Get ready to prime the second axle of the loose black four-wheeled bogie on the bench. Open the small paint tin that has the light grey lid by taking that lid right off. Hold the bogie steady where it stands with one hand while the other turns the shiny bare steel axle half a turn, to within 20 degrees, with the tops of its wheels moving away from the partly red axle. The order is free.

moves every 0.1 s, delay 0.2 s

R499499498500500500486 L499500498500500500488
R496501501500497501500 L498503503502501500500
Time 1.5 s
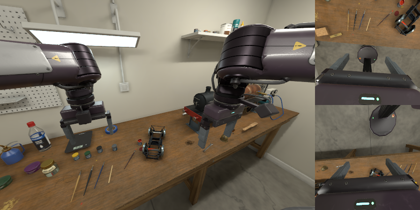C525 R547563316500600500409500458110e593500255 L441568325500600500591500542110e430499246

R491505506500493502460 L495509512505501501464
R484509513500487503460 L490517523509503502500
R478513519500481505460 L487524534513504502466e475519513
R473515523501477506465 L485528540516505503500e471525516
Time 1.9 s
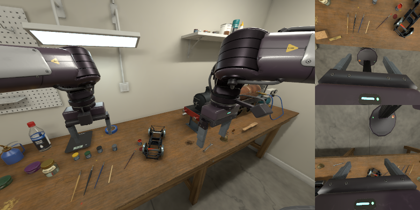C525 R543565320497600499414497448087e593501260 L439572331498600507592499539081e426502249

R471516525501475507500 L484529543517505503500e471530518
R471517524502474508500e496507535 L484528543517505504500e475532517
R471517524503475508500e497512539 L483527544518505505500e479532516
R472517524503475508500e495514540 L483523546519505505500
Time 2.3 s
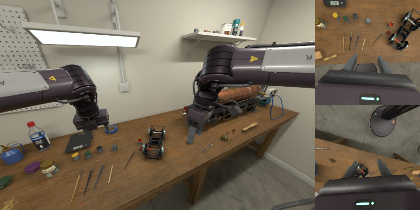C525 R532573331488599497440490421052e592502273 L433585349495595530595495532062e415514255

R472517525504475508500e490510535 L483518548519506505500
R471517525505475508500e485506529 L482518547519506506500
R470516525505475508500 L483523545518505506500
R470516525506475509500e483510529 L484529540517504506500
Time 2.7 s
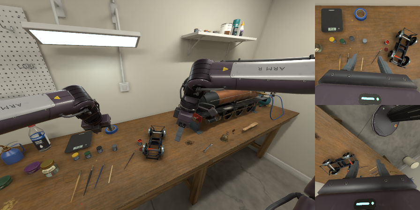C525 R519581342478597495475489404052e588507287 L425594371491583555597495522062e410524260

R470516526507475509500e484513530 L486534536515504506500e495540516
R475514522506479508500 L489531529513503505500e495541514
R481511516505484506500 L491524521510502503500e498534511
R489505508504490504500 L495513511506501502500e500524507
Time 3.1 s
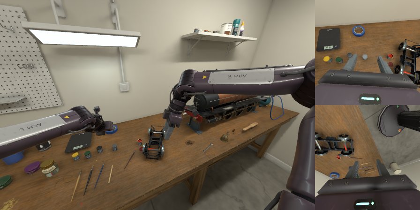C525 R506589354467594492515497401052e582510298 L419610388489567573599499516062e408539266

R496500501
hold
R500499497
R499500498500500500500 L499500499
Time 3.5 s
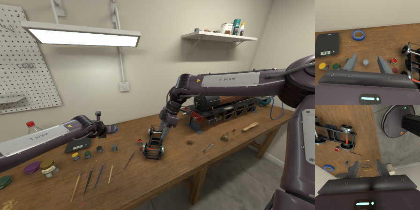C525 R505590356466594493521500402052e580511300 L419612390488565576599500515062e407544267

R499500499
hold
R499503499e496504503 L500503498e502506502
R500509498e496510503 L500508497e502513502
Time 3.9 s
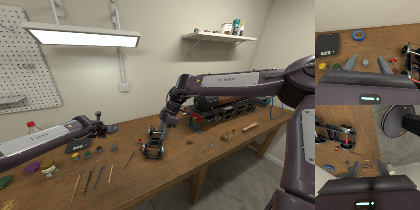C525 R504590356466594492521500402052e580511300 L418612391488565575599500515062e408545267

R500515497e496517503 L500515497e502519502
R500520498e496521503 L500520498e503523502
R499525499e496523504 L500525499e503527503
R499523499e496522504 L499523499e502525503
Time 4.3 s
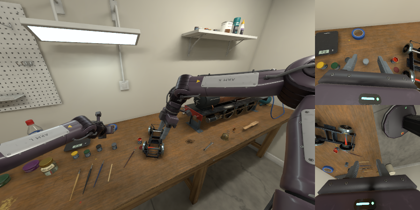C525 R504591356465594493521500402052e580510300 L419613391488565576599500515062e407544268

R500519498e496520503 L499519498e502522502
R500518497e496520502 L500518498e502522502
R500518497e496521503 L500519497e502523502
R500519498e496521503 L500519498e502523502
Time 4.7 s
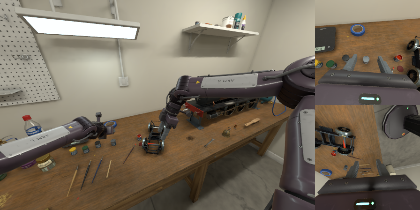C525 R504592356466594493521500402052e580512300 L418614391488564576599500515062e407546268

R500519499e495520503 L499519499e502523502
R499519499e495520503 L499519499e502522502
R499518499e496520503 L500518498e502521502
R500517498e496519502 L500517498e502521502
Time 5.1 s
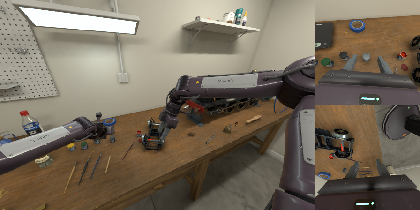C525 R504592356466594493521500402052e580512301 L418614391488565576599500515062e407546268

R500518498e496519502 L499517498e502522502
R500518498e496520503 L499518498e502522502
R500516498e496519502 L500516498e502520502
R499511499e496517501 L500511498e503517501
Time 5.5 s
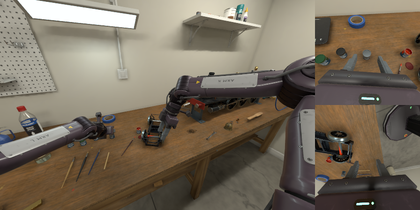C525 R504592356466594493521500402052e580511301 L418614391488565575599500515062e407545268

L500504498
R500500498
hold
hold
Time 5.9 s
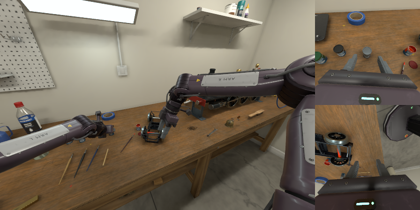C525 R504590356465594493521500402052e580511300 L419612391488564576599500515062e407544268

hold
L498513508
L496524516
L496527518
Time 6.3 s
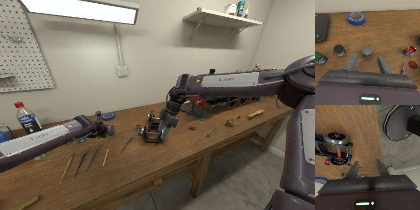C525 R504590356465594493521500402052e580512301 L418614393488564576599500515062e409547269

L496523516501500500500
L497517512
L498511507
L499504502
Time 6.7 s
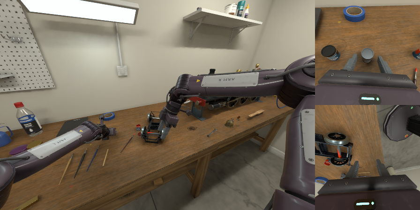C525 R504590356466594493521500402052e580511300 L417625401488564576599500515062e417558274

L499501499
hold
L500499497500500500460
L500499497500500500460
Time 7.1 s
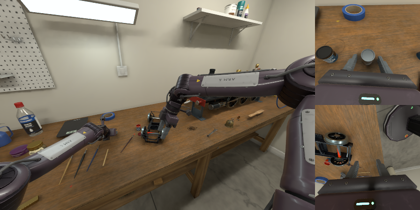C525 R504590356465594493521500402052e580511300 L416626401488564576599500515062e419560275

L500499498500500500460
L500499498500500500460
L500499497500500500460
L499499497501500500490
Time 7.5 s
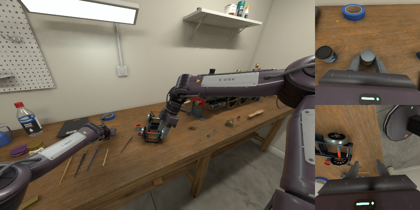C525 R504590356465594493521500402052e580511300 L417626402488564576599500515034e419560276

L499499497501500500490
R499499498 L500499498500500500490
L500499498
hold
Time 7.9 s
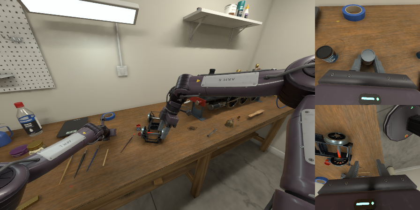C525 R504590356466594493521500402052e580511300 L417626401488564576599500515033e419560275

hold
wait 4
L499499496
L499498495
hold
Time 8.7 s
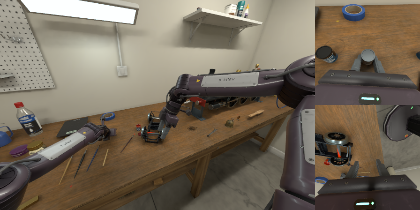C525 R504590356465594493521500402052e580511300 L416626401488564576599500515033e418560275

hold
hold
L500491498
L501482497500501500500
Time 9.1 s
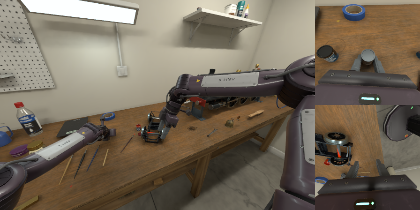C525 R504590356466594493521500402052e580511300 L416626401488564576599500515033e418559275

L508471493500504500500e495480496
L518463489500508499500e491472493
L528459483500513500500
L537462478500517500500
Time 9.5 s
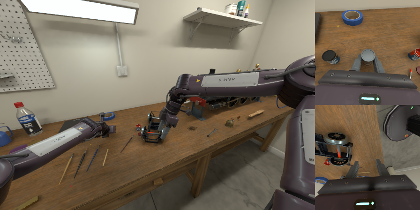C525 R504590356465594493521500402052e580511300 L422612398495564577600500506033e414550272

L542466476499519500500
L544470475499520499500
L547478474500522499500e492485489
L550485472500523500500e495488492
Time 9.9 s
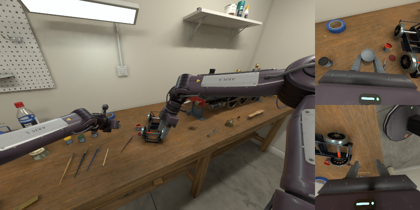C525 R504590356465594493521500402052e580511300 L438599389514565575598500482033e407538265

L551492471500523500500e497493495
L551496471500523499500e499497498
L551501472500523499500e502502502
L550504472500523500500e505503505
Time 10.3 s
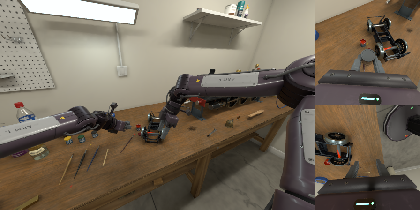C525 R504590356465594493521500402052e580511301 L460596377539564566586500449033e405534262

L550509471500523500500e507505507
L550512471500523500500e510507510
L549516471500522499500e513510513
L548517472500521499500
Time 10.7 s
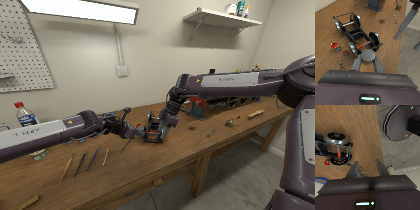C525 R504590356466594493521500402052e580511300 L483599365559565548563500423033e407535264

L538515478501517500500
L526510484501512500500
L512505490500507500500
L503501496
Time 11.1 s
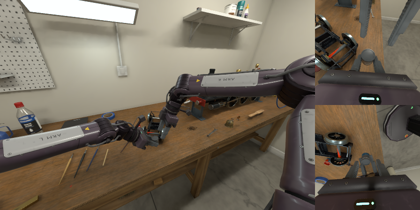C525 R504590356465594493521500402052e579511300 L500606356570564532541500409033e412538269

hold
hold
hold
hold
hold
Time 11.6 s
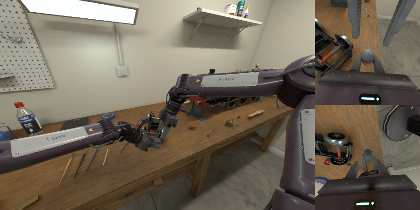C525 R504590356466594493521500402052e579511300 L501607355570564530539500408033e413539269

L500499499
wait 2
L499499499
hold
R497507498
R492520496
R490526496
R492522497
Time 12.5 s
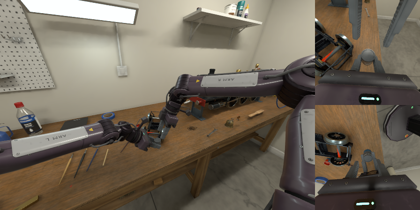C525 R503593356465594493521500402052e579513302 L501607356570564530539500408033e413539270

R495513497
hold
hold
R499500498501500500460
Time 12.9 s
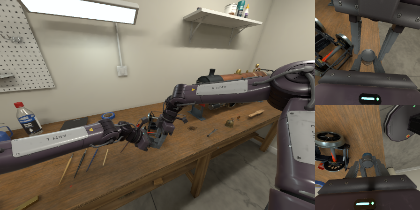C525 R500601355466594492521500402052e578515304 L501607355570564530539500408033e413539269

R499500499501500500460
R499500499500500499460
hold
R499500498501500500460
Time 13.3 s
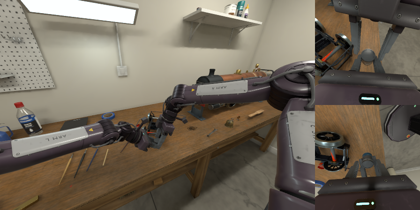C525 R500601355466594492521500402051e578515305 L500607356570564530539500408033e413539269

R499500498501500501463
hold
R499500498500500500500
hold
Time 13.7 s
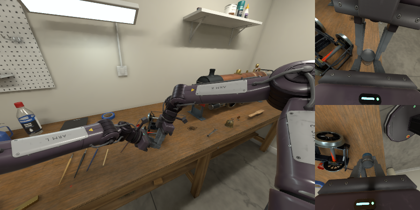C525 R500601355466594493521500402035e578515305 L501607356570564530539500408033e413539269

hold
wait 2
R499498498
R499495498501500500500e500503503
R498493498e501504503
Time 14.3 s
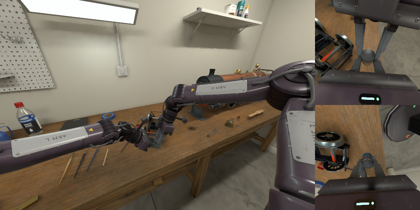C525 R500601355466594492521500402035e578515305 L501607356570564530539500408033e413539269

R498491498e500503502
R498489498
R498486498
R500487498
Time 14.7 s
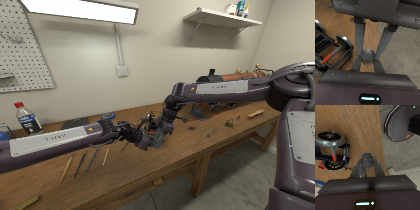C525 R500598355466594493521500402035e579515305 L501606355571564530539500408033e413538269

R500489498
R499493498
hold
hold
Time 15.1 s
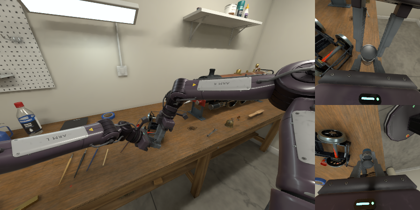C525 R500594355466594493521500402035e579514304 L501606356570564530539500408033e413539269

hold
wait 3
R500498497
hold
hold
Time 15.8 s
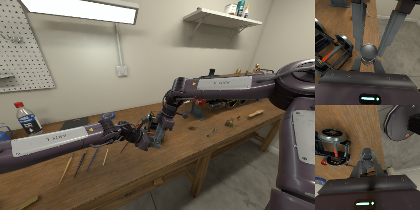C525 R500594355466594493521500402035e579514303 L501606356570564530539500408033e413539269

R499499499
R500500499 L498498499500499500500
R503502500500502499500 L490495504500495500500
R506505501500504497500 L480490509500491500500
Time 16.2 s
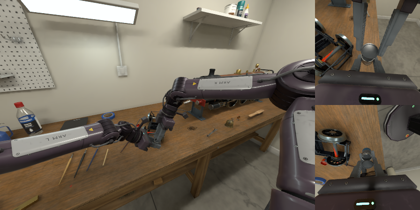C525 R500594355466594493521500402035e579514303 L501606356570564530539500408033e413539269

R510508503500506495500 L467485515500486500500e490493492
R513511504500507494500 L458482521500481500500e489492490
R514512505500508494500 L454483524500479500500e490494491
R515512505500509494500e497505507 L453485524501479500500e491496492
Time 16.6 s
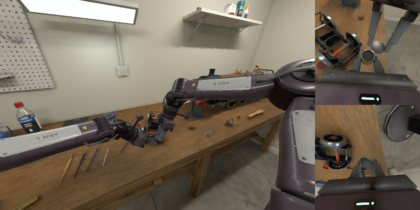C525 R504597356470595495514499401035e578514304 L490602362564564542555500416033e408536265

R515511505500508494500e498508509 L452488524501479500500e493497494
R515512505500508494500e496507508 L452491524500479500500e497500497
R515512504500508493500e493504506 L451495525500478500500e500502500
R514511504501508493500e494505507 L451498524500478500500e502504503
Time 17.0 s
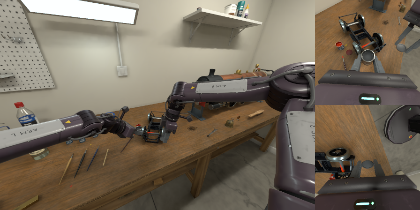C525 R511603360480598498500498400035e578517306 L466596374545564562581500441033e405534262

R514511505501508493500e495508509 L452502524500478500500e504506506
R515512505500508494500 L453506524500479500500e508509510
R515514504500508494500 L455513522500480501500
R514515504500508494500 L457518521501481501500
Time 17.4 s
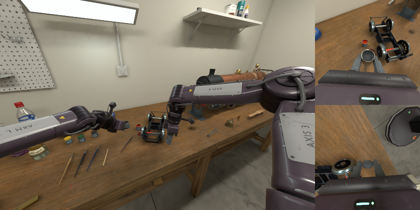C525 R517608362488599500489499401035e577519309 L448596385526564572594499467033e406536264

R510517503500506496500 L461522518501483500500
R506520501500503497500 L464526517500484500500
R503521499 L467528516500484500500
R501519499500501500500 L469529514500486500500
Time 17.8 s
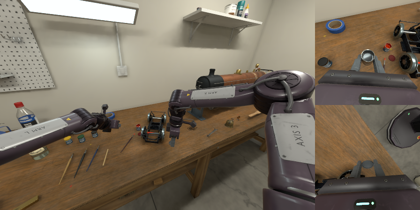C525 R523617364496600501479500402035e575521311 L427607395502565576600499497033e410544269

R500517499 L476529510501489501500e521527514
R500515498 L485529505501493501500e519524511
R499510498 L494523501500497500500
R500506498 L499517499
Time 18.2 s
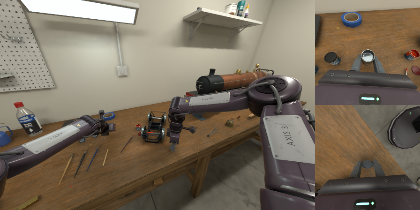C525 R523625364496600500478499403035e575525313 L417619400490564576599500514033e418555274

R500503498 L500510497
R500502498 L500506497
hold
hold
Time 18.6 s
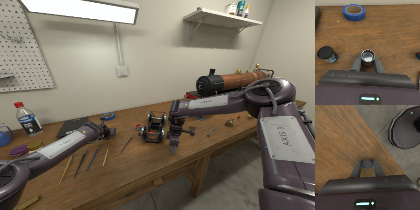C525 R523628364496600501478500402035e574526314 L416626401488565575599500515033e419559275

hold
hold
R499500498500500499516 L501500498500500500528
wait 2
L500500497
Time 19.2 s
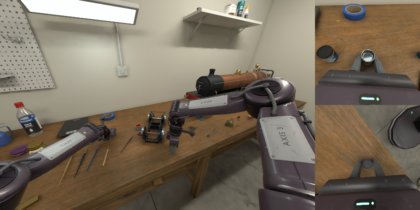C525 R523628364497600501478500403035e574526314 L416626401488564576599500515033e419559276

hold
hold
R499499499
hold
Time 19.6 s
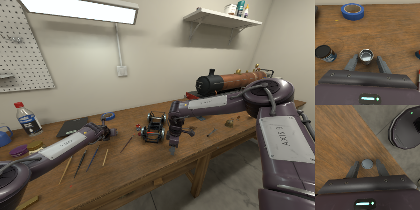C525 R523628364497600501478500403051e573526314 L417626401489565576599500515061e419559275

hold
hold
hold
R500489499 L500493495
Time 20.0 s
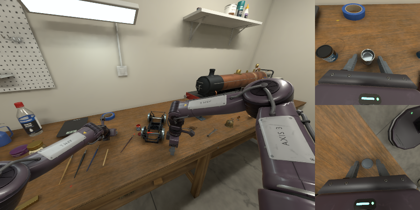C525 R523628364497600501478500402051e574526314 L416626401488565575599500515061e419559275

R500477499501500501500 L500486492
R500463498501499501500 L501476487
R501456498503497501500 L502471484
R501464500508490503500 L502468484
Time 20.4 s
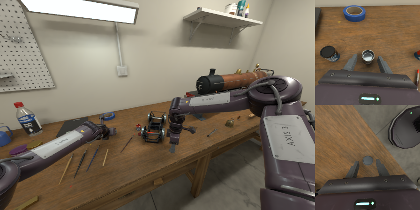C525 R523619364496600501478500402051e576522311 L417621398488565575599500515061e414554273

R503478502513483504500 L503470484500502500500e490478490
R504487503516481505500 L510473485499506502500
R503490503517480505500 L516477487497510504500
R502491503518480504500 L519485489495514505500
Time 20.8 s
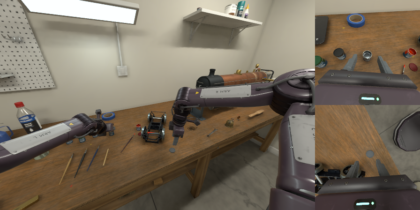C525 R524608365488598517499517401051e587519303 L419608392491565576599501511061e409543268

R502491503518481502500 L520492492494516506497
R502490502519481501500 L521495493495517506500
R502490502519482501500e529526486 L522495493496517506500
R503490502520483500500e529533486 L522495493496517505500
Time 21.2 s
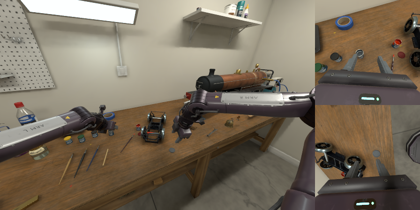C525 R525604367476589538527544414051e600526295 L428603389502570571599510488061e409538267

R503490502520484499500e526537486 L521497493496516505486
R502491500516487498500e519536490 L517498494497513504500
R502493500513491498500 L512498495498510503500
R501494500512493498500 L510499495499509502500
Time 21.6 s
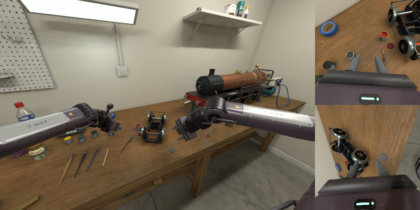C525 R526600369465577554545564438051e612543289 L437602387513574566592516464044e411535267

R500494500511492498500e505567500 L511499495499509502490
R500493499513491497500e497580499 L513498495499511503500
R504494499516491496500e494570489 L516498495498514503500
R504492500519490495500e493556481 L518498493498515503493
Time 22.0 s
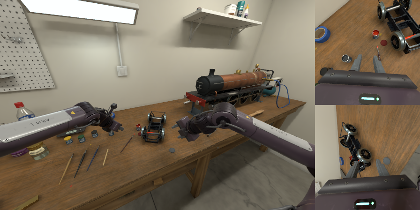C525 R526597369460567563554573458051e614573288 L442602385519576562585519450034e413534268

R504490500522489494500e492550474 L520497492499516504500
R503488500524490493500 L521498492500518504497
R504488501524491493500 L521498492500518503500
R503488501524492492500 L522497492500518502500
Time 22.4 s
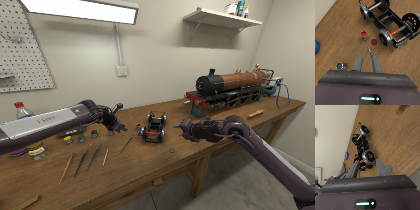C525 R528592370453545576566575496051e610596277 L452601382531579553565523428025e416533269

R503488500525492492500 L522496492500518502500e512499505
R501491509522496489500 L521496493501518502500e513500505
R496497524517501485500 L522496492502519501500e511503506
R490504535510505484486 L519496493502517501500
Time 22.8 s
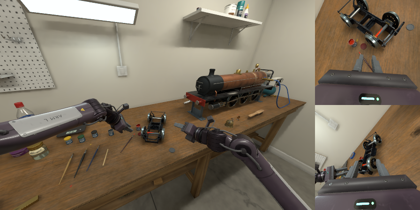C525 R529589374452526584576560525051e605608265 L462600380542580543542525413025e420532271

R487509538503509485500e499481546 L516497494502514501500
R487510537499511486475e492481552 L515497494502513500500
R490509537498511485500e477495549 L515496494502513500500
R490509537497511485500e460513543 L515496493502513500500
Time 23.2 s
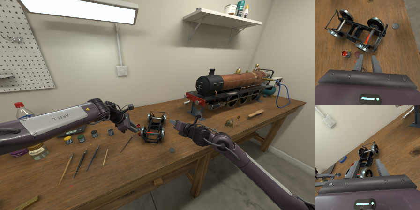C525 R524592389467530589589543518042e604601282 L469599378549579536524528407025e423532271

R487510537496510485500e453515540 L515497493502513499500
R484511542495511484500e454500544 L516497493503514499500
R483512547494512482500e455484548 L518496492503516499500
R486510542495511483500e460478542 L517496493503515499500
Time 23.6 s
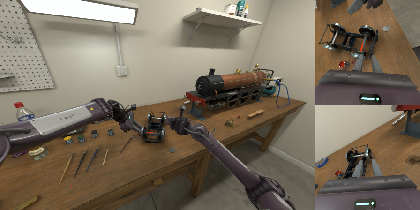C525 R518599410494542590598518498026e586605300 L477598375557578527501532405025e427534273

R490506531496508487500e467479531 L514497494502511500500
R495502517498505492500 L508497494501507500500
R498498505
R500498499
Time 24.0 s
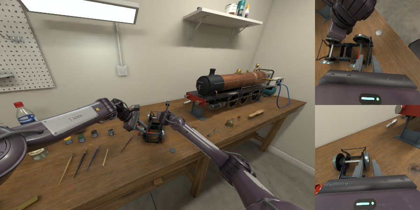C525 R515602422512547588599500487026e573597313 L483597373561577520487534407025e430536274

R500498498500500500500
hold
hold
hold
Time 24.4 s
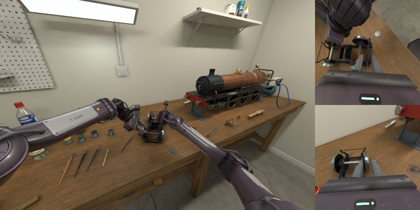C525 R515602422512547588599500486026e573596314 L483597373561577520487534407025e430536275

hold
R499498499
R499498499
L499499497
hold
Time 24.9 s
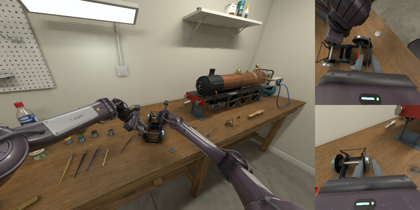C525 R515602422512547588599500487026e573596314 L483597373561577520487534407025e430536275

hold
R499510502 L502511500
R499522506 L503523503501499500500
R500523508 L504526505
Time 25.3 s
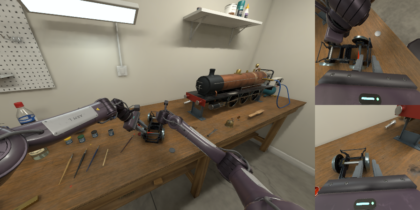C525 R514605423512547588599500487026e573596314 L483600374561577520487534407025e430537275

R501517508500499500500 L503523504
R501513507 L502518502
R501509506 L500512501
R500504503 L500505500
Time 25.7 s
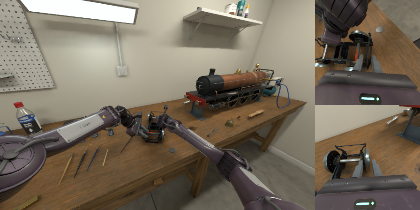C525 R515612427511547588599500487026e572596314 L484609376561577521488535407025e433544277

hold
hold
R499498498500500500473 L499499497500500500475
hold
hold
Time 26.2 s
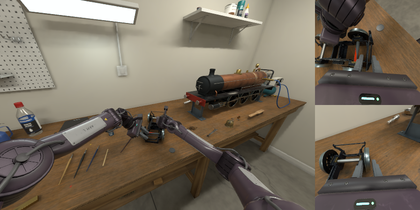C525 R515614428511547588599500487026e572595315 L484611377561577521488535407025e434546278

hold
hold
hold
hold
hold
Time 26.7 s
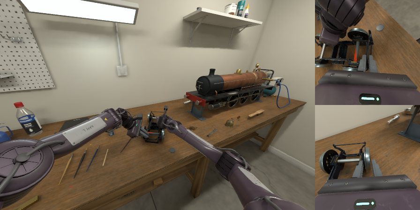C525 R515614428511547588599500487014e572595315 L484611377561577521488535407004e434546278

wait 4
R498499498
hold
hold
R498495498498500500500
R498491499495500501500
R498488500487500502500
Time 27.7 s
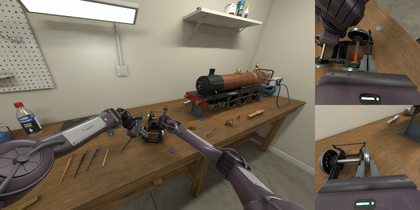C525 R515614428512547587599500487014e571595315 L484611377561577520487535407003e434546278

R499487501481500502500
R499487501480500503500
R500487501480500503500
R500488502480500503500
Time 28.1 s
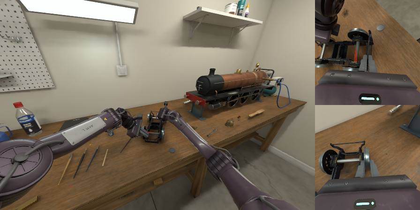C525 R515612429509572569599500487014e555595318 L484611376561577521488535407003e434546277

R500489502481500502500e466452516
R499487499486500502500e476459510
R499495498492500501513
R499497497
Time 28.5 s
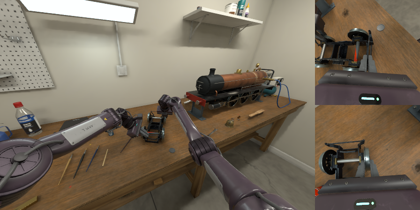C525 R515611431506589545599500487014e541577324 L484611376561577521488535407003e433545277

R500497496501501500500
hold
R501501498501500500500
R501503497508500499500
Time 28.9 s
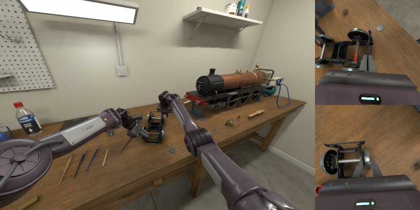C525 R515610432505591541599500487027e540574326 L485611376561577521488535407003e434546278

R501503495517501498500
R500504493520500497500
R499502493521500497500
R499503494524500497500
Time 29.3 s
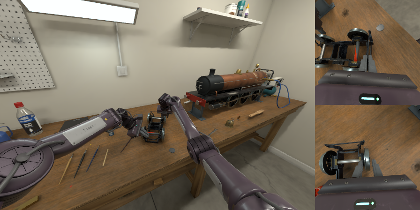C525 R515611431508581559599500487027e548590321 L484611377561577521488535407003e434546278

R499505494528500496500
R498506493525499497500
R498504494515499498500
R499501498507500499473
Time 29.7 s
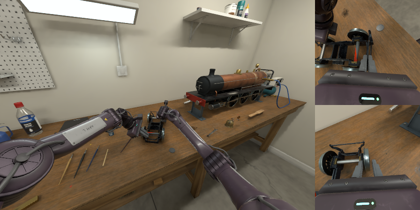C525 R515613429511556582599500487027e568597315 L484611377561577521488535407003e434546278

R499499499
R500498499501500500500
hold
hold
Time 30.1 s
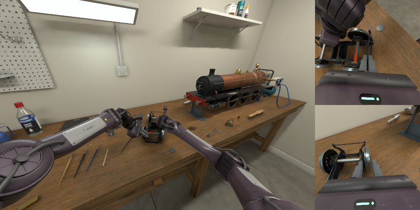C525 R514614428511547587599500487027e571596315 L484611377561577521488535407003e434546278

R500499498
hold
hold
hold
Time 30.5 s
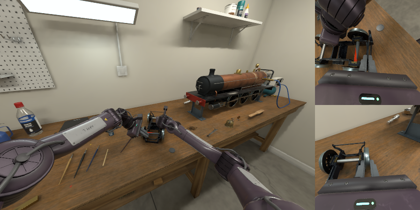C525 R514614428511547588599500487014e571596315 L484611377561577521488535407003e434546278

hold
R500494499498500500500
R501490500494500501500
R501487501488500502500
R501486501483501503500
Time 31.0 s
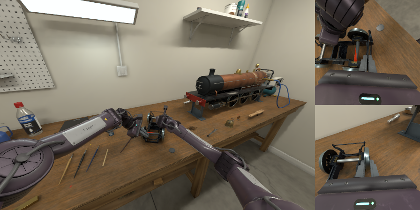C525 R515613428511552585599500487014e569596315 L484611377561577521488535407003e434546278

R501486501480501503500
R501483500480500503500
R501484501480500503500
R500485502481500503500
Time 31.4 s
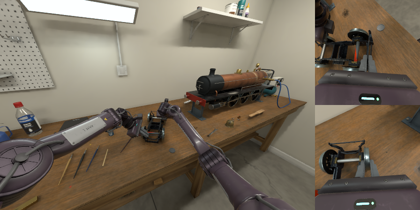C525 R515611429508581559599500487014e551592319 L485611376561577521488535407003e434546277

R499489501486500502500e477453512
R499497499492500501512e485467506
hold
R500498497501500500500
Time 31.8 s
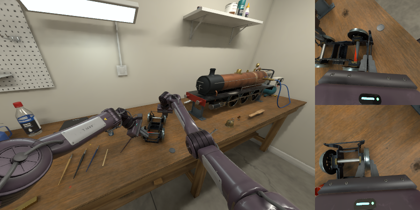C525 R515610431505591541599500487014e540574325 L484611376561577521488535407003e434546277

R500498497501500500500
hold
hold
R500502497502500499500
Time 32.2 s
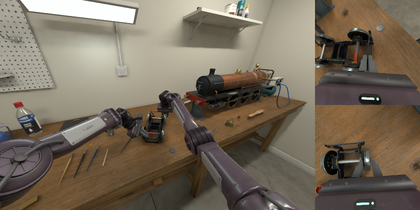C525 R515610432505591541599500487026e540573326 L484611376561577521488535407003e434546278

R501502496509501499500
R501502494516501498500e522538492
R500502493519500497500e530533491
R499502493521499497500e536527490
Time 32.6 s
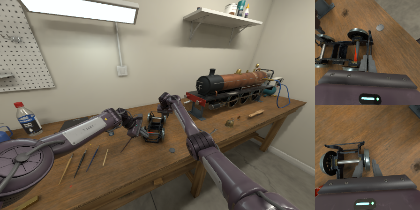C525 R516611431507585552599500486026e545583324 L485611377561577521488535407003e434546278

R499504494525500497500
R498505494528500497500
R497506493525499497500
R499504495515499498500
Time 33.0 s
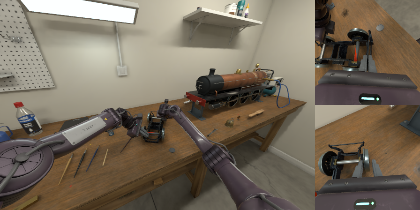C525 R515612429511560580599500486026e565593318 L484611377561577521488535407003e434546278

R500500497507500499473
hold
hold
hold
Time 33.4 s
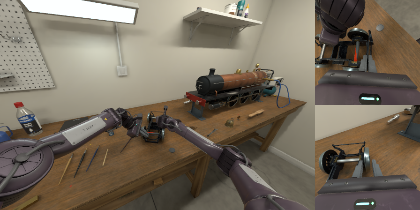C525 R515614428512547588599500487026e573592316 L484611377561577521488535407003e434546278

hold
hold
hold
hold
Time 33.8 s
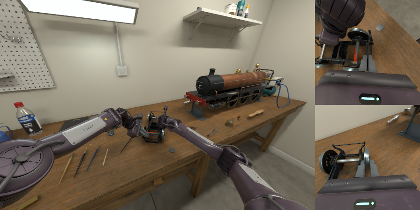C525 R515613428512547587599500487014e573592316 L485611377561577521488535407003e434546278

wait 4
R501499499
hold
hold
R501494499498500500500
R502490500495499501500
R502488501489500501500
R502487501484500502500
R502487501482500502500
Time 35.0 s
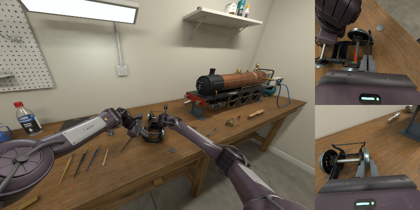C525 R515613428511554583599500487015e568593317 L485611377561577520488535407003e434546277

R502487501482500502500
R502488502481500502500
R501489502482499502500
R501492501487499502500
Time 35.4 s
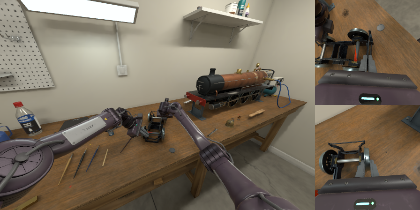C525 R516611430508578562599500487014e550585322 L485611377561577521488535407003e434546277

R501495499492500501512
R501497498497500501500
hold
hold
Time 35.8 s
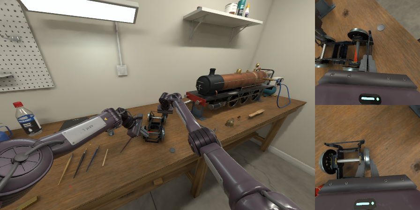C525 R516610431506590544599500487018e543572326 L485611377561577521488535407003e434546277

R500499497502500499500
R500500497509500498500
R500502495518500498500e528533493
R500503493521500498500e537535489
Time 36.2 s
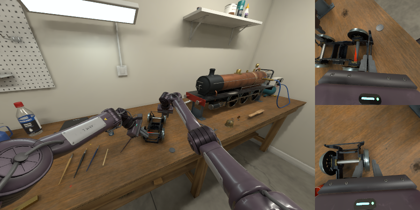C525 R516610432507588547599500487026e545577325 L485611376561577521488535407003e434546278

R499503493523500497500
R497504494527500496500
R497506493528499496500
R498506493519499498500
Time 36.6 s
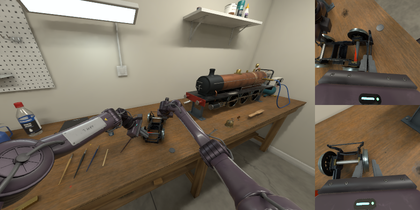C525 R516612430510567574599500486026e565590319 L484611377561577520488535407003e434546278

R500503497508499499473
R500498499503500500500
R500498499501500500500
hold
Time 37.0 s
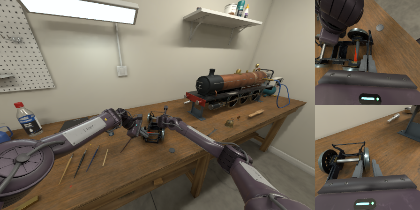C525 R515614428511547587599500487026e574589317 L484611377561577520488535407003e434546278

hold
hold
hold
hold
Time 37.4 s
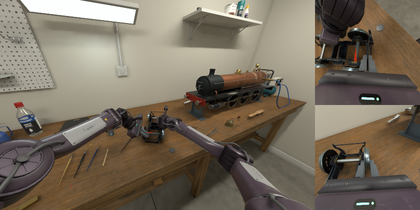C525 R515614428511547587599500487015e574589317 L485611377561577520488535407003e434546278

R501494499499500500500
R501490500495500500500
R501487501488500501500
R501486501483500502500
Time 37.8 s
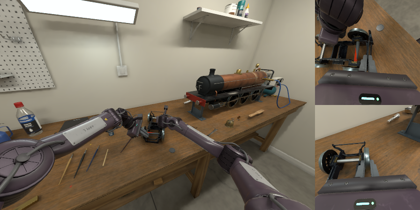C525 R515614428511552585599500487015e572590317 L485611377561577520488535407003e434546278

R501486501481500503500
R501483500480500503500
R501483501480499503500
R500484502482499502500e463455513
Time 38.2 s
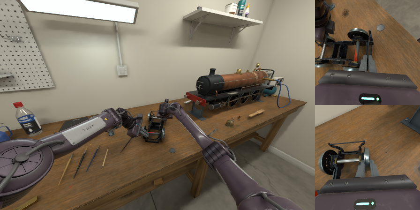C525 R516611430508580559599500486015e554585322 L485611376561577520487535407003e434546277

R500488501487499502500e472461507
R500496499492499501512e481467503
R500497498497499500500
hold
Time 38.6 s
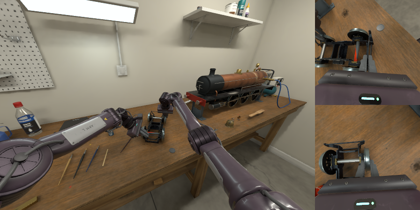C525 R516611431506591542599500487014e542569326 L485611376561577521488535407003e434546277

L499499496
R500500497502500500500
R500501497508500499500e511518499
R500502495515500498500
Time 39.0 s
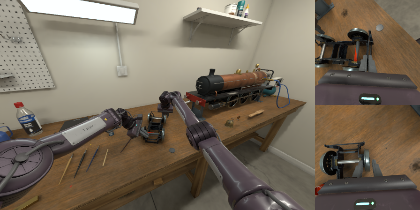C525 R516610432506590543599500487026e542568327 L485611376561577520487535407003e434546278

R500503492518500498500
R499502493519500498500
R498502494524500497500
R497504494529500496500
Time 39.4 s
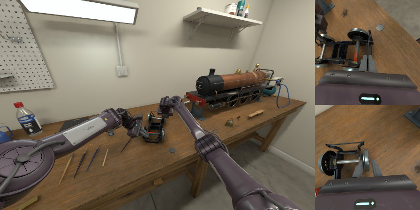C525 R516611430509576564599500487026e555585323 L484611377561577520487535407003e434546278

R497506493526499497500
R499504495516499498500
R500501498507500499473
hold
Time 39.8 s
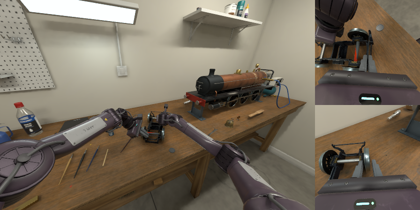C525 R515614428511549586599500487026e573589317 L484611377561577520487535407003e434547278

R500498499501500500500
R500498499
hold
hold
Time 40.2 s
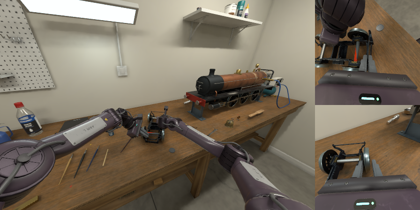C525 R515614428511547588599500487015e574589317 L484611377561577520487535407003e434547278

hold
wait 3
R499494499498500500500 L499499497
R499489499495500500500
R499487500489500501500
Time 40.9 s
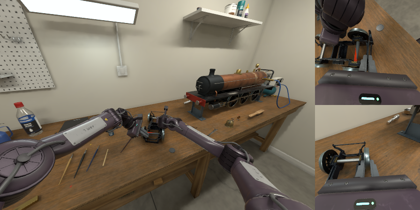C525 R515614428511549587599500487015e573589317 L484611377561577520487535407003e434546278

R500486501485500502500
R500486501483500502500
R500483500483500502500
R500484500482500502500
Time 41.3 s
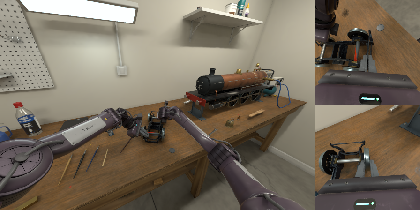C525 R515612429509572569599500487014e560588320 L485611376561577521488535407003e434546277

R500486500483500502500
R499492499487499502500
R499495498493499501500
R499496497497499501500
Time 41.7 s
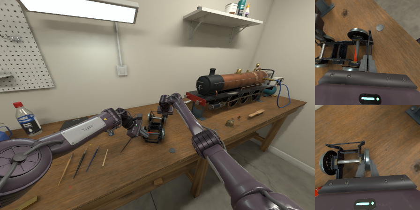C525 R516610430507587549599500487014e546573325 L485611376561577520487534407003e434546277

R499495496
hold
hold
R500494495500500500500
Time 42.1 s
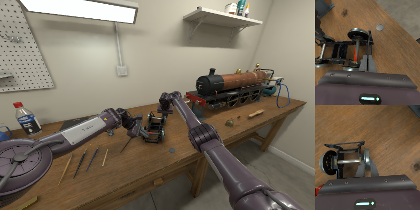C525 R515611431506589546599500487014e544570326 L484611376561577520487534407003e434546277

hold
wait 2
R499498497501500500515
hold
hold
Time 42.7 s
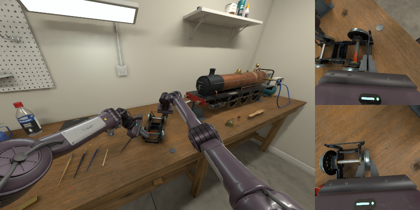C525 R516611431506589545599500487014e543569326 L484611376561577520487534407003e434546277

hold
hold
R501500496
L499499498500499500520
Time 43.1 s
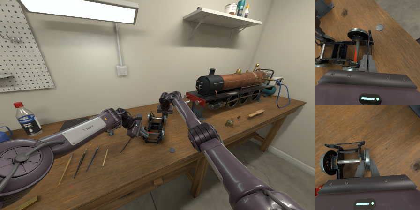C525 R515610431506589546599500487029e543569327 L485611376561577520487534407003e434546278

hold
hold
hold
hold
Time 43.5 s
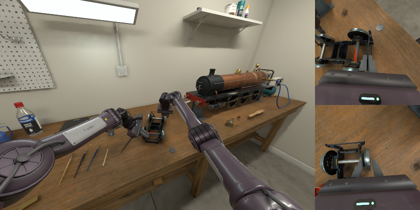C525 R516610431506589546599500487029e544570327 L484611377561577520487534407009e434546278

hold
R500498496 L500497497
R499495495501499500500 L499493495
R498489494 L498486493
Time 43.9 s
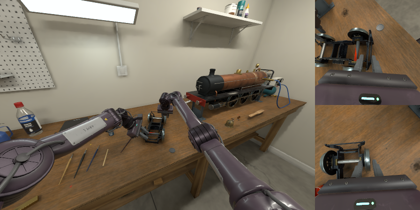C525 R516610431506589546599500486029e544570326 L485611376560577521488534407023e434546278

R498482492 L496475490
R498474490 L493465489
R499469489 L490458489
R500468485 L489455490
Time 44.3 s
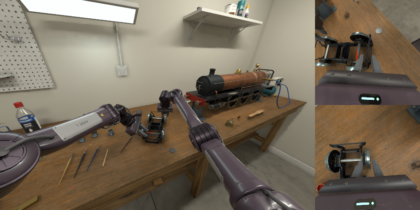C525 R515603429506588547599500487029e544569327 L483601374560577521488535407023e430538275

R501470477 L486454492
R502475473e494505499 L486457493
R502482476e489510498 L489466494
R502488482e489506498 L492477495
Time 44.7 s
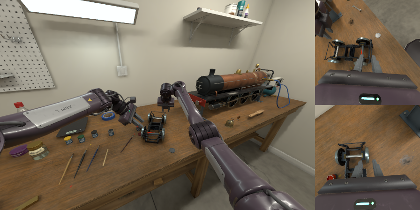C525 R516590422505588547599501487029e543568327 L477581371560577521488535407023e427528270

Re494503499 L496489497
hold
hold
hold
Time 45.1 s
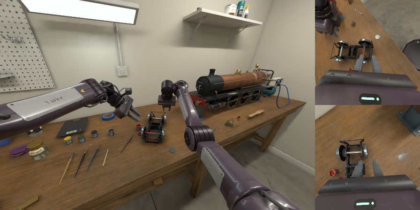C525 R516587418506588547599500487029e540570326 L476575370560577521488534407023e427526269

hold
hold
R499498494
hold
R500499495
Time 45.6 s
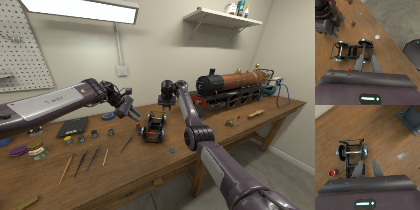C525 R516587418506588547599500487029e539570326 L476575370560577521488534407023e427526269

hold
hold
hold
hold
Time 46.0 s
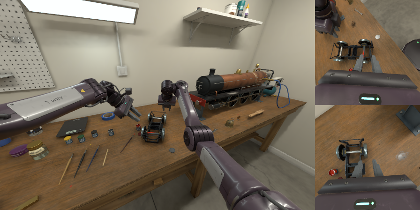C525 R516587418506588547599500487029e539570326 L476575370560577521488534407023e427526269

R499498496
hold
hold
hold
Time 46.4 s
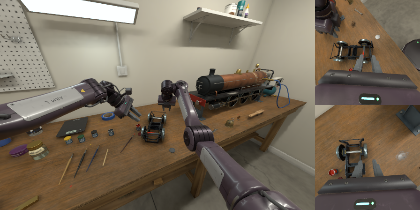C525 R516587418506588547599500487029e539570326 L476575370560577521488534407023e427526269

hold
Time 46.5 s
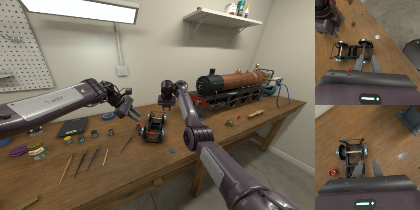C525 R516587418506588547599500487029e539570326 L476575370560577521488534407023e427526269

hold
hold
hold
hold
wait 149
done
